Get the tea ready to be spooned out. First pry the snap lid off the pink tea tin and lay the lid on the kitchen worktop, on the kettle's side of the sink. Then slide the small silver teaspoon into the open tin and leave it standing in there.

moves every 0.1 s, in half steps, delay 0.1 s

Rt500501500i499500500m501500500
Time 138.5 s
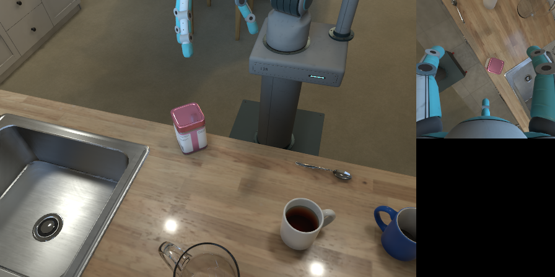C550 R496603409513591460403504477185t500394679i591553679m409553679e562545513

R497506498502506501500t500512500i490494500m510494500
R490516493502514504500
R485526487503522507500t500510499i491495499m509495499
R483534486504528508500t500507499i491495499m509495499
R481540485503532509500t500506500i490494500m510494500
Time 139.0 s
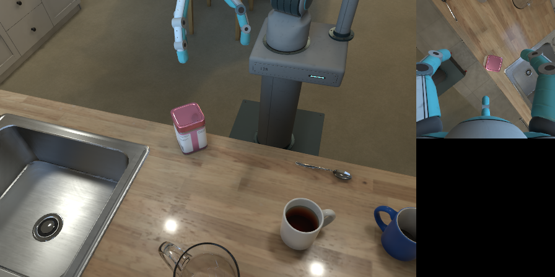C550 R493606408507591460401502487167t500407679i580546679m420546679e562545513

R480540484503534509500t500506500i490494500m510494500
R480540484505534511500t500506500i489494500m511494500
R480544484505532511500t500507500i490494500m510494500
R481544482503532509500t500508500i491495500m509495500
R478546482503532509500t500509500i496497500m504497500
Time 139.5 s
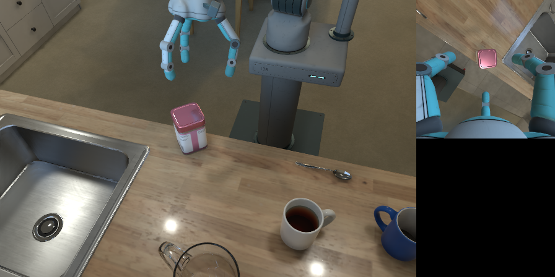C550 R487619403486593466402493521131t500419679i563536679m437536679e562545512

R478546482503532509500t500509500i497498500m503498500
R481548482503532509500t500509500
R481548482505532511500t500505500i488493499m512493499
R480546484503530509500i499500500m501500500
R485540487502524508500t500501500
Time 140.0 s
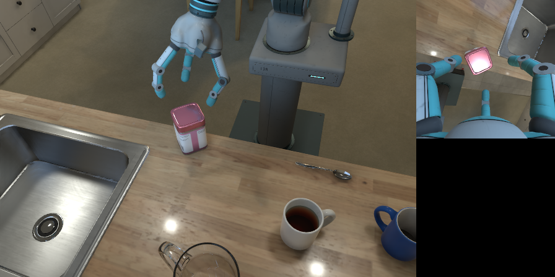C550 R480632398469592477414483548109t500431679i554531678m446531678e559547505

R490530490503518507500
R493516495502510504500
R497506498
hold
R500500500
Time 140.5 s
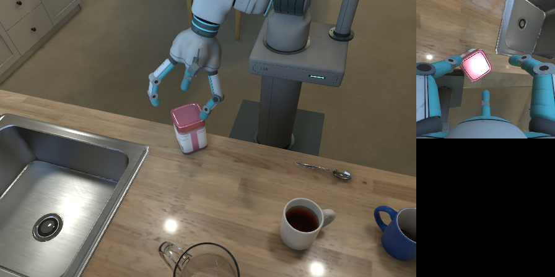C550 R478637397464591482421480558115t500432679i558534679m442534679e557548500

hold
R499510497500502500500
R498526489501502498500
R496540485502502494500
R494548484504504491500
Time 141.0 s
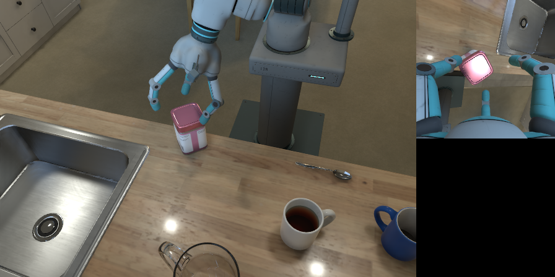C550 R478641395464592483421480558115t500432679i558534679m442534679e556548498

R492550487506506485500
R491546492508506481500
R491536496507506483500
R493526495505504486500
R497514498503502492500
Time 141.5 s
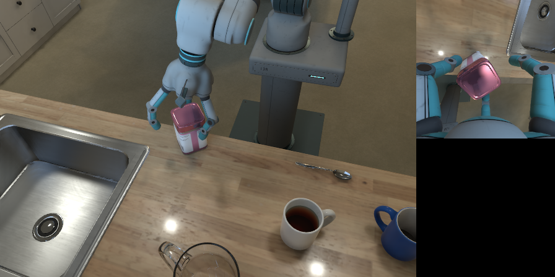C550 R476653393477597490422488561115t500432679i558534679m442534679e550552486

hold
R500500500
R500500500
Rt500501500i499499500m501499500
Rt500512500i490494500m510494500
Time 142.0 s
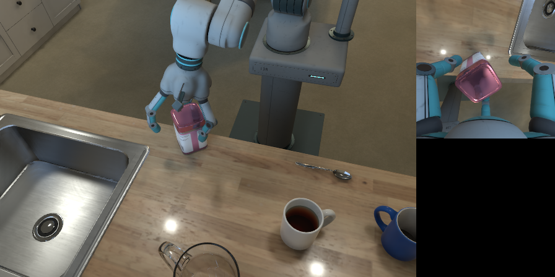C550 R476655393479597491422489562115t500432679i558534679m442534679e548553483

hold
Rt500512500i490494500m510494500
Rt500512500i490494500m510494500
Rt500512500i490494500m510494500
Rt500499500i489494500m506496500
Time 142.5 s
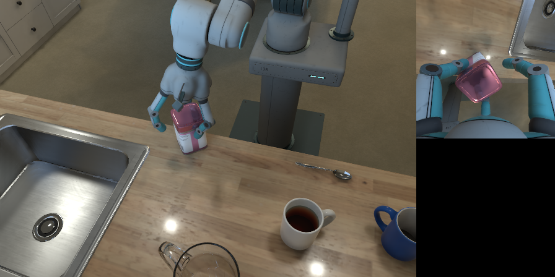C550 R476655393479597491422489562083t500449679i544525679m455527679e548553483

Ri490494500m499499499
Ri489494500
Ri489494500
Ri489494500
Ri489493500
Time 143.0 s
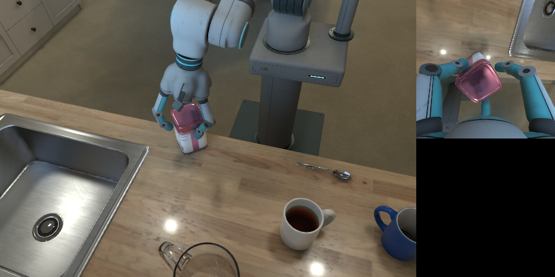C550 R476655393479597491422489562074t500447679i529517679m455527679e548553483

Rt500507498i493495496m508495498
Rt500520495i481489487m523487493
Rt500531489i471484477m536479484
R500500500t500532488i470483477m537477481
Ri473484480m536476482
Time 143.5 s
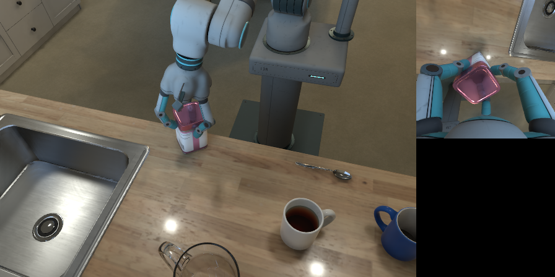C550 R476654393480598492422489562061t500451678i518511675m459527678e548553483

R499506502t500530489m535475482
Ri474484481m535474482
R502506501
hold
hold
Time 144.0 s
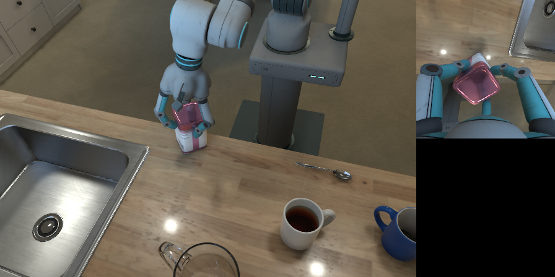C550 R476655393479597491422489562060t500451678i519511675m459527677e548553483

R500506500i474485482m534473482
R500508500499500504500
R500510500497500508500
R499510502496500509500
R497512501496500509500m533472482
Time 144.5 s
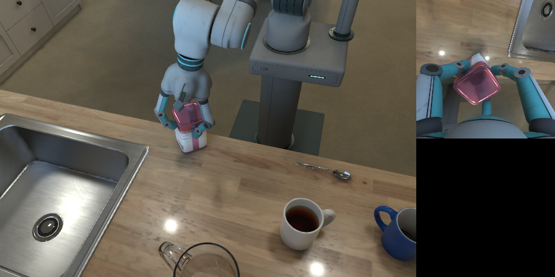C550 R476655392477597490422488562061t500451677i519512676m459527677e549553484

R496512499498500511500
R496512499496500512500
R494512501496500512500i472484480m532471482
R494512501496500512500
hold
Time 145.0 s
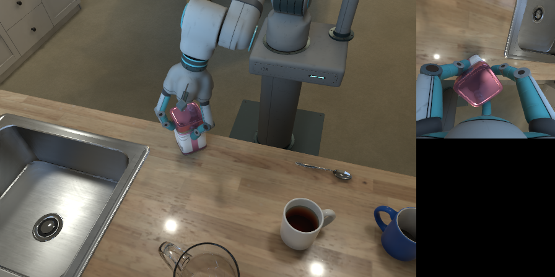C550 R475655392471595488423485562060t500452677i519512677m460528677e550552486

R497512501497500508500
Ri473485480m531469483
hold
R499510502t500523493i479489486m526480489
R500504500501500503500t500508498i492496496m509491498
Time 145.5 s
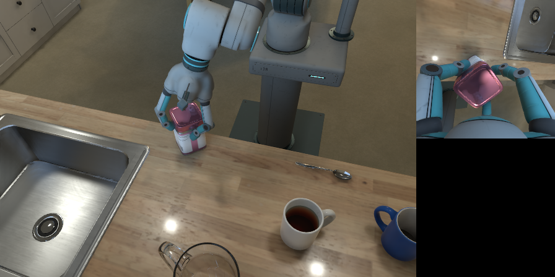C550 R474655392469594486424484562060t500452677i519511677m460528677e551552487

R500498500500500500500t500499500i501500500m499500500
Rt500497500i503501500m497500500
R497498501499500502500t500495500i504502499m496501500
R498496499501500498500t500482501i527516500m483506501
R500492500503500495500t500480501i533519501m482506501
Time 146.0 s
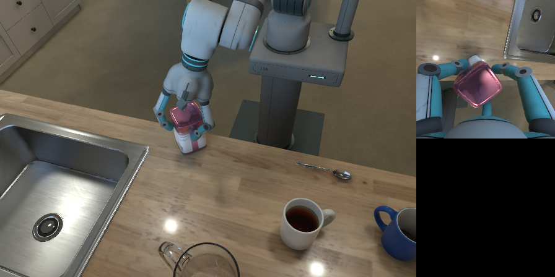C550 R474655392470594487423485563070t500446678i524514677m456530677e550552487

R503488502505500489500t500491501i526515501m490502501
R507486505507500483500t500503500m500498500
R508486503508500481500t500507500
R508484503508500481500m503498500
R509486504509500480500
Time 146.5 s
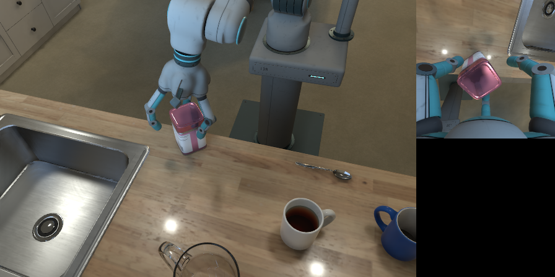C550 R476652393481598491422490562108t500436679i554531679m444533678e548553483

R509486504509500480500
R508486503509500480500
R508486503508498481500
R505492503
R502498501502500497500
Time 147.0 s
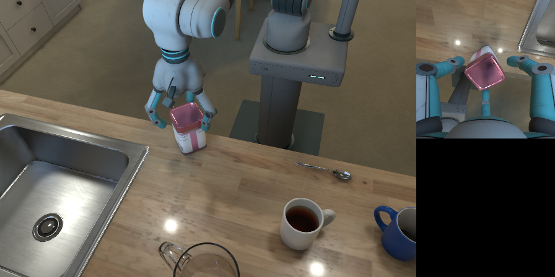C550 R479648394500600499420500560106t500437679i554532679m446532678e543555478

R500498500
hold
Rt500506500i495497500m505497500
Rt500512500i490494500m510494500
Rt500512500i490494500m510494500
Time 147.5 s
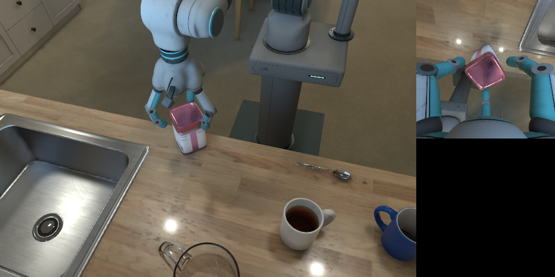C550 R479648394500600500421500561100t500441679i552530679m449530678e543556477

Rt500512500i490494500m510494500
Rt500499500i490494500m499500500
Rt500502500i499499500m501498500
Rt500506498i495497498m507495498
Rt500512497i492495497m513492497
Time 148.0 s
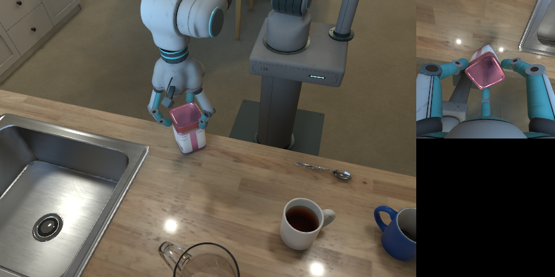C550 R479648394500600500421500561086t500447679i543525679m452528679e543556477

Rt500513497i488493496m515491496
R500498500
R500492500
R500478500
R501464498
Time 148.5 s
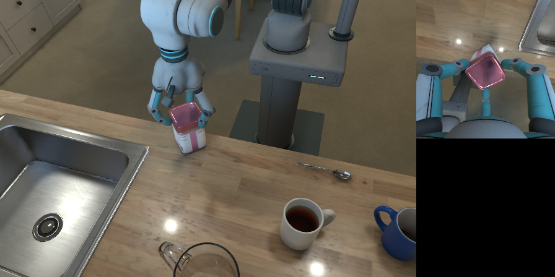C550 R479647394500600500421500561084t500449679i542525679m454528679e543556477

R505458493
R509458484
R516464473
R521474466
R514486476
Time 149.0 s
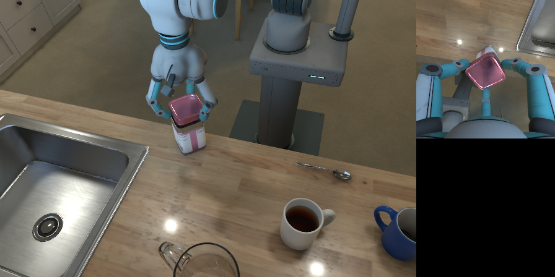C550 R482637390500600500421500561084t500449679i542525679m454528679e544555477

Rm514490496
R500500500
hold
R501500498
R510500485493500503500
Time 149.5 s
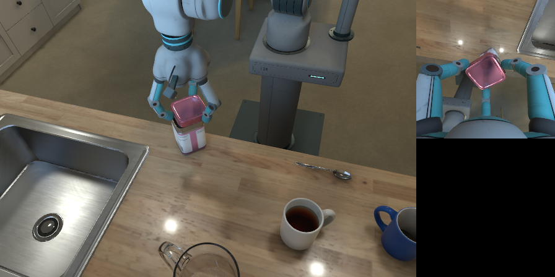C550 R483636388500600500421500561083t500449679i542525679m454528679e544556475

R520500470485500507500
R532498454479500510500
R539502440472500512500m513489496
R546514430472500512500
R547528428477500509500
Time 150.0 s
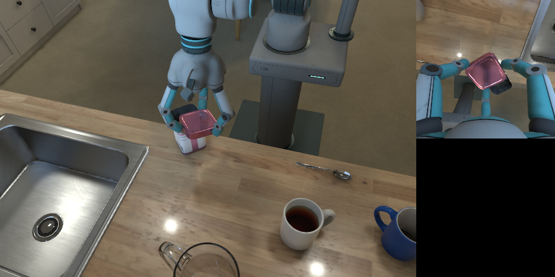C550 R490636375492598483420504560083t500449679i542525679m454528679e548553479

R538554438492500502500
R527576450505500496500
R518592466518500491500
R510594478527500489500
R505588486525500488500
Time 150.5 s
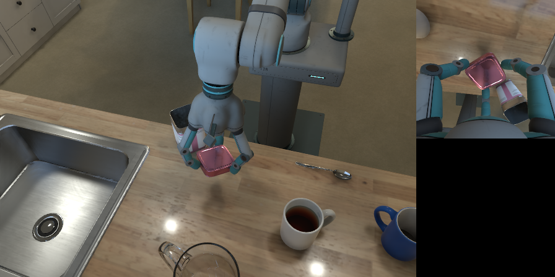C550 R498655362494599486421504561083t500448679i542525678m454527679e549559468

R504576491518500491500
R501554496512500494500
R501538498
R498526499501500498500
R500520500
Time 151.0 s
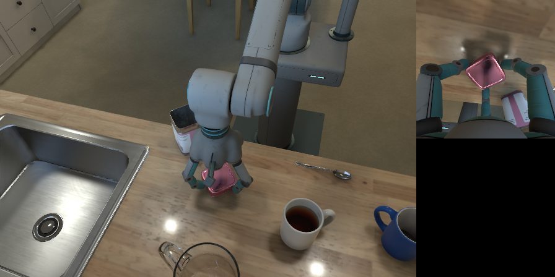C550 R499670360500600499421500561083t500448679i542525678m454527679e544571453

R500510500
hold
hold
Rt500511497i490493497m513490497
Rt500502502i498498501m505495501
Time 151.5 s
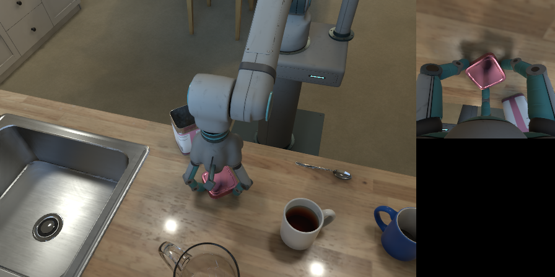C550 R499673360501600500421501561083t500448679i542525678m454527678e544572453

Rt500482505i517509505m486506505
Rt500463504i537521504m466519504
Rt500454498i541524500m460523499
R501508503502500501500t500466495i529517496m471517496
Ri517510495m484510495
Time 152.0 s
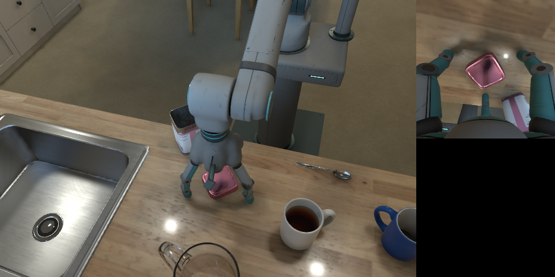C550 R499673360500600500421500561168t500405682i580546683m419546683e544572453

Ri511507496
Ri505503498
Rt500499499
Ri498499501m501500500
R502486501497498501500t500513500i489494500m510494500
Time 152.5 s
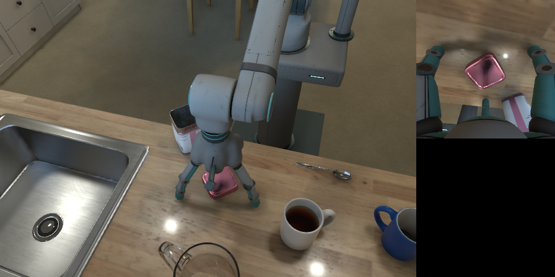C550 R499673360500600500421500561185t500395679i592553679m409553679e544572453

R508464503496496502500t500513500
R517450507492488504500t500511499i491495499m509495499
R531454512485478507500t500506499i491494499m509495499
R539462514480474511500t500505500i490494500m509494500
R542468517480472511500t500505500i489494500m510494500
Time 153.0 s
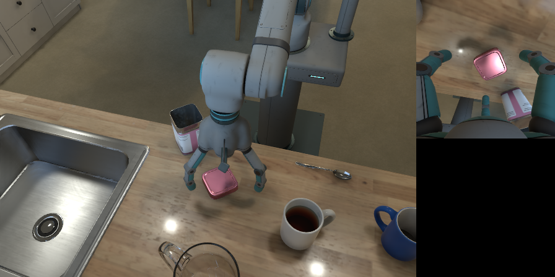C550 R503665361497600493415501553160t500410678i578545679m423545679e548565460

R544472518482470509500t500507500i489494500m511494500
R545478519483468510500t500508500i489494500m510494500
R548484518488468511500t500508500i489494500m510494500
R550488520490466510500t500508500i489494500m510494500
R551492518493466510500t500509500i490494500m510494500
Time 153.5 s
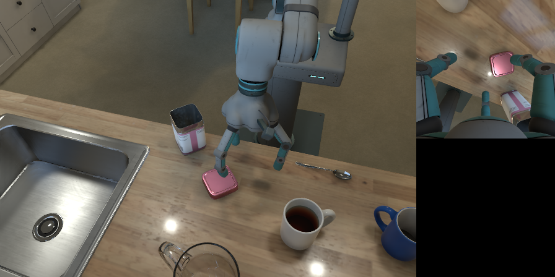C550 R516658366491596474403497524124t500422679i559534679m440534679e556554478

R551496518494466508500t500509500i490494500m510494500
R552500519496466509500t500509500i490494500m510494500
R552500519498464511500t500511500i490494500m510494500
R551504518502464508500t500512500i490494497m511494498
R551508518503464507500t500512500i490494491m511494492
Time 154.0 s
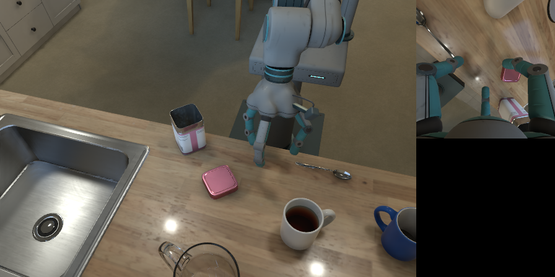C550 R529657370491594467401489494093t500436679i545526679m454526679e560551490

R552510516505464506500t500512500i490494487m510494488
R550512515508466506500t500512498i489493486m511494485
R547516516512468504500t500512492i490494491m510494490
R546518515515468503500t500510489i497498496m504498495
R541516511515472503500t500512486i497498499m503499499
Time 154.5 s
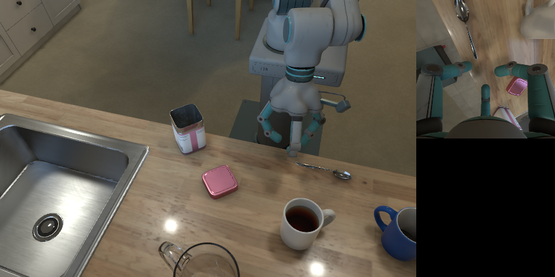C550 R544661376496596472411485458049t500458673i526515662m473515662e562550493

R530514509512480504500t500512490m502499499
R517508507507488500500t500505499i497498498m503498498
R505504503t500498503i494497497m506496497
R500500500t500498499i499500500m500499500
Rt500502496i501501501
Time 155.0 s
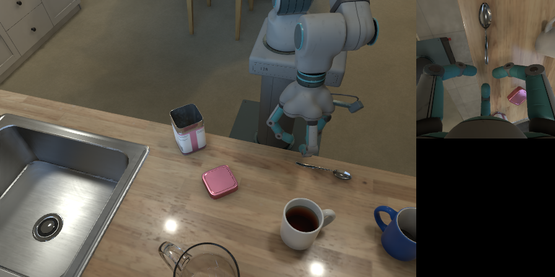C550 R550663378498598479417487445036t500467665i522513659m478513659e563551490

R500500500502500501500t500505497
R501508496507498500500m499501501
R503522485516496499500
R505536479523496499500
R506548477528496498500
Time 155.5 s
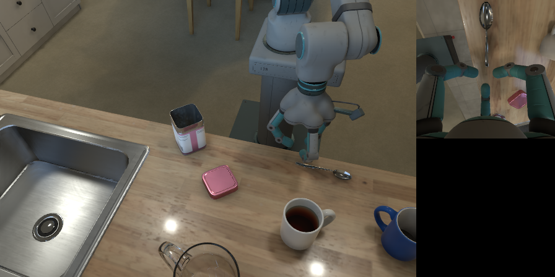C550 R550667376499599487418492443036t500472661i524514660m476514661e564552484

R504546481523496499500
R501540491
R501528498
R500522500
R500512500
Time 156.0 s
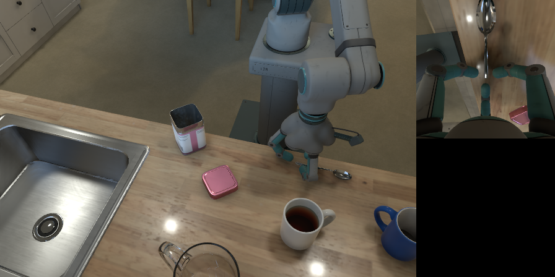C550 R551677373500600500419500441036t500472661i524514660m476514661e564559469

hold
R500500500
hold
Rt500501500i499500501m501500500
Rt500505500i496498501m504498500
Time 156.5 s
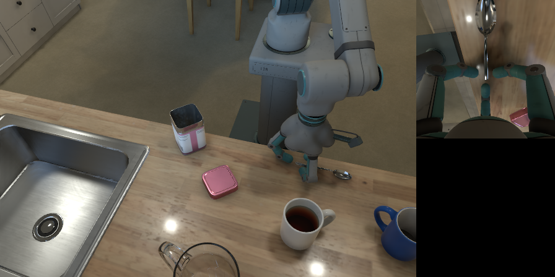C550 R551678373500600500419500441036t500473661i524514661m476514661e564560468

Ri496497500
Rt500505500i495497500m504497500
Rt500504500i495497500m504497500
Rt500504500i495497500m504497500
Rt500504500i495497500m505498500
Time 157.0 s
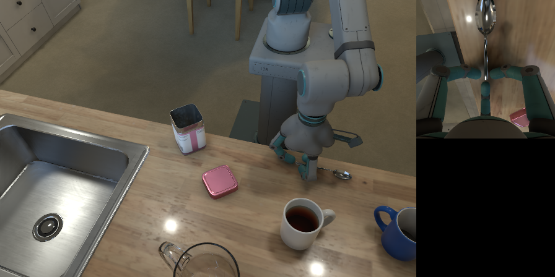C550 R551678373500600500419499441022t500480661i517510661m481510661e564560468

Rt500504500i495497500m505498500
Rt500505500i495497500m505498500
Rt500505500i495497500m504497500
Rt500505500i495497500m504497500
Rt500501498i497498497m502499498
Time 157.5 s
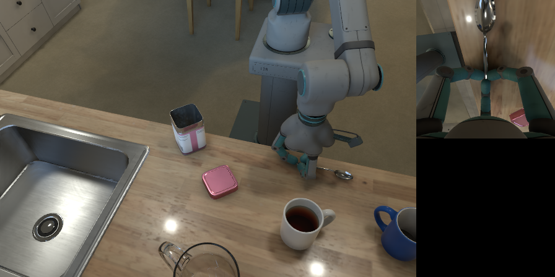C550 R551678373500600499419499441009t500486661i511507662m487508661e564560468

Rt500502497i496498495m504498496
hold
Ri497498497m502499498
hold
hold
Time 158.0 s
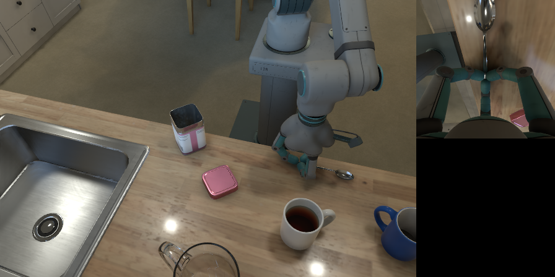C550 R551678373500600500419499441006t500486660i510506661m489506660e564560468

R500482500
R500464500502498501500
R499442497503496509500
R500428500508494517500
R500412500511490527500
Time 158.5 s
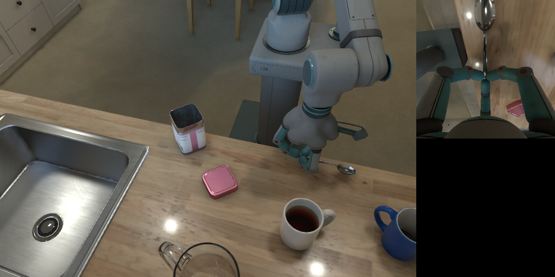C550 R551669373495600501421497439006t500486660i510506661m489506659e565558470

R497406501513488531500
R491404503512488532500
R477406506511488534500
R459412510511488534500
R444418515509488533500
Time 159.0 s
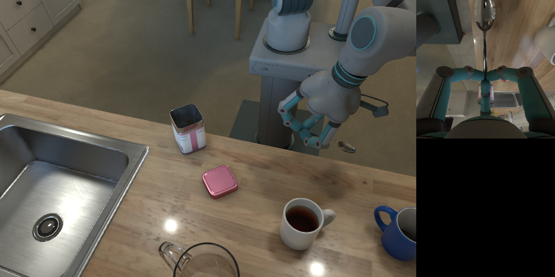C550 R546643374466594509431482430006t500486660i510506661m489506659e569556473

R433424517507488532500
R426430519508490530500
R419438522508490530500
R415444521506490531500
R411454524504490529500
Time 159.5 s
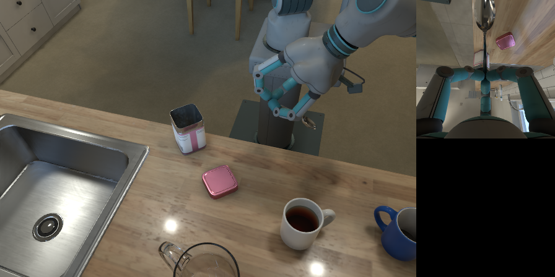C550 R526624380441580510446470421006t500486660i510506661m489506659e567553479

R405464525504490529500
R403470525504490529500
R403472525502490528500
R404478526501488530500
R404484526502488533500
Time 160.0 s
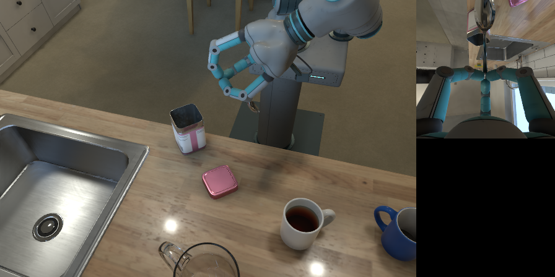C550 R499613386421561506463460416006t500486660i510506661m489506659e563550487

R410492525501488534500t500503498m501499500
R419500522501488534500
R428506521501488534500
R436510519501488534500
R451512515499488526500
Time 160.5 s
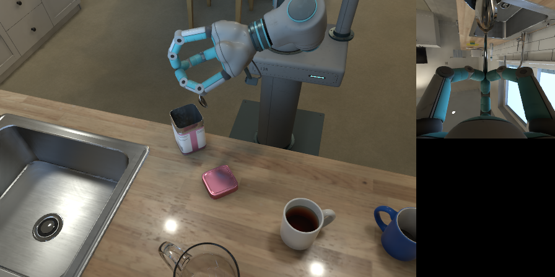C550 R476611392406534497486453413006t500487660i510506661m489506660e560550495

R467510509499492519500
R484504506
R496502502501498503500
hold
hold
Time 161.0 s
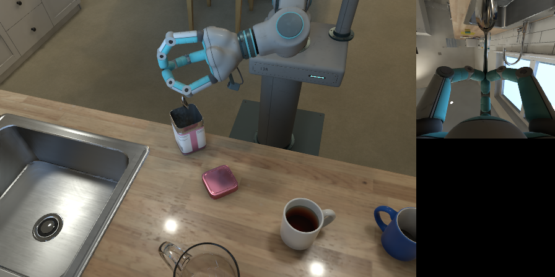C550 R470612394403523492496452413006t500487660i510506661m489506660e559551496

R502516504499500502500i498496498
R504534508
R506550509
R508556506501500503500
R509564504
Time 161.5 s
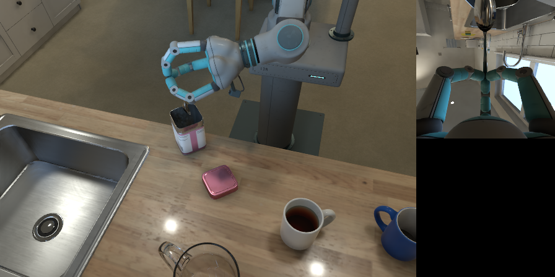C550 R471620395403522492496451413006t500487661i510506661m489506660e558552494

R509566504
R508564503
R504558501
R503544499
R502530501
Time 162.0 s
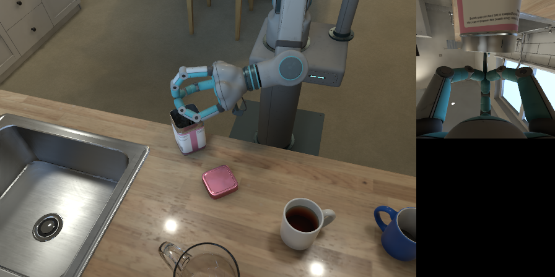C550 R473637396402521492497452413006t500487661i510506661m489506660e557555487

R500522500
R500518500500500500500
R500510500
hold
hold
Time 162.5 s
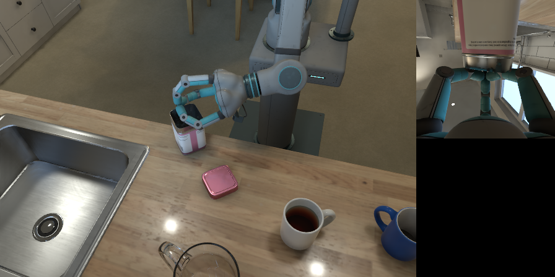C550 R473642396402520492497451413006t500487661i510506661m489506660e556557483

Ri499497498
Rt500501499i500499499m500499500
R500498500t500499500i501501500m499501500
Rt500496500i503502500m497502500
Rt500494500i505503500m495503500
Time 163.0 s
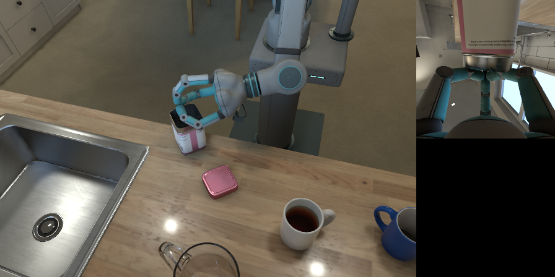C550 R473641396402521492497451413008t500486661i511506661m488506660e556557483

Ri506503500
Rm497502501
Ri502501500
hold
R500498500
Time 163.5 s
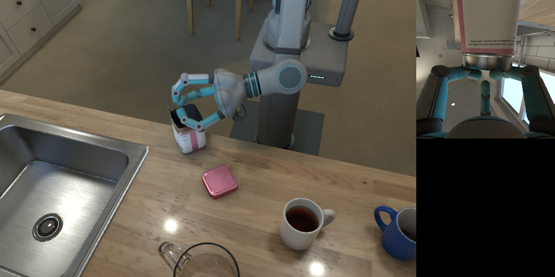C550 R473641396402521492497451413019t500480661i517510661m483509661e556557483

R500496500
R502484501
R506474502499500497500
R512464501500500493500
R514458500501500488500
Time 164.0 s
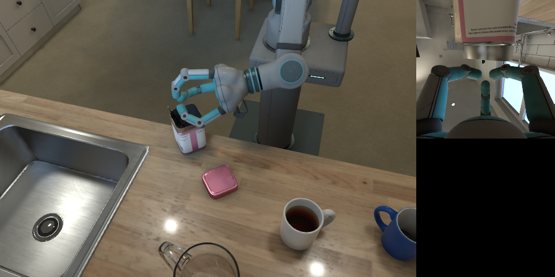C550 R474637396403522492496451413020t500480661i517510661m483509661e557556486

R513458502501500488500
R511468502501500488500
R504482501
hold
R500500500
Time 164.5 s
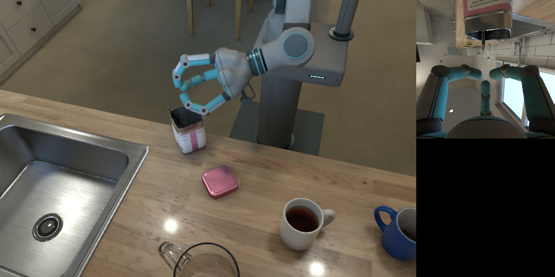C550 R477630396405530492492452413020t500480661i517510661m483509661e559552494

hold
R503496499501500498500t500494500i505503500m495503500
R507486500501500491500t500485503i515509506m484509506
R513474502501500484500t500480513i521512516m478513516
R522464503503502478500t500468517i525515515m474515515
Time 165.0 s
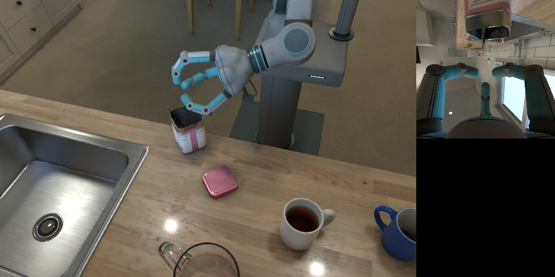C550 R478628396406534492490453412041t500470663i526515665m473515665e559552495

R528456502502502472500i521512510m479512510
R530450502502500470500i513508504
R529450503503500468500
R528454502504500469500
R526458501502500472500
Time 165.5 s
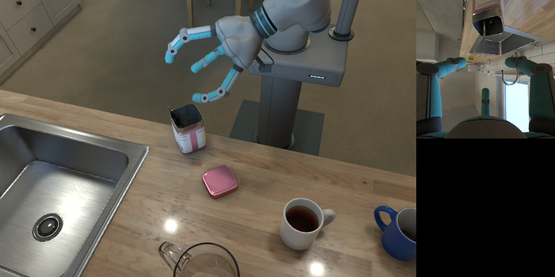C550 R486616397419558493478459411098t500442679i551530679m449529679e561548504

R520468502502502480500t500499500
R513478502503502485500
R504490501
R501496498499500497500
R500500500
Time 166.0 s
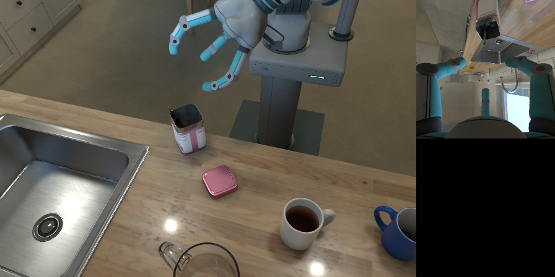C550 R490611397428569495473464411099t500441679i551530679m449529679e561547506

hold
hold
hold
hold
hold
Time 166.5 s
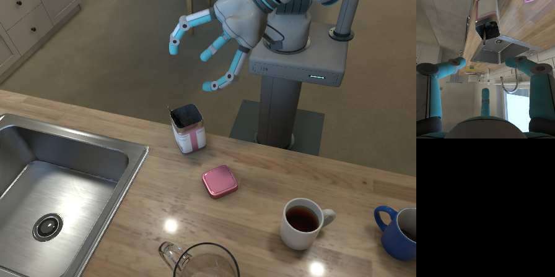C550 R490611397428569494473464411099t500441679i551530679m449529679e561546507

hold
hold
hold
hold
hold
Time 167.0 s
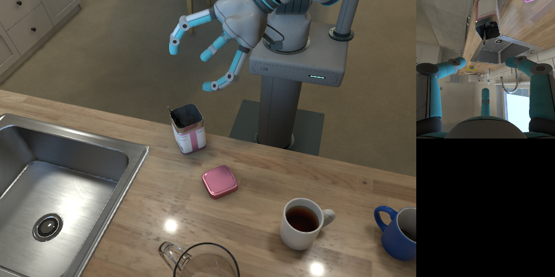C550 R490611397428569494473464411099t500441679i551530679m449529679e562546507

hold
hold
hold
hold
hold
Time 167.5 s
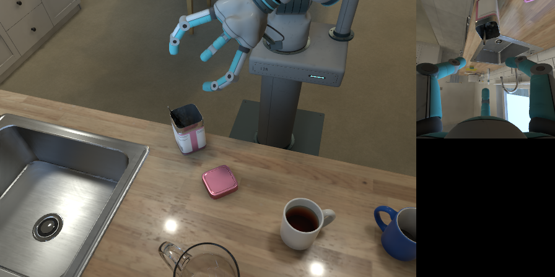C550 R490611397428569494473464411099t500441679i551530679m449529679e562546507

done
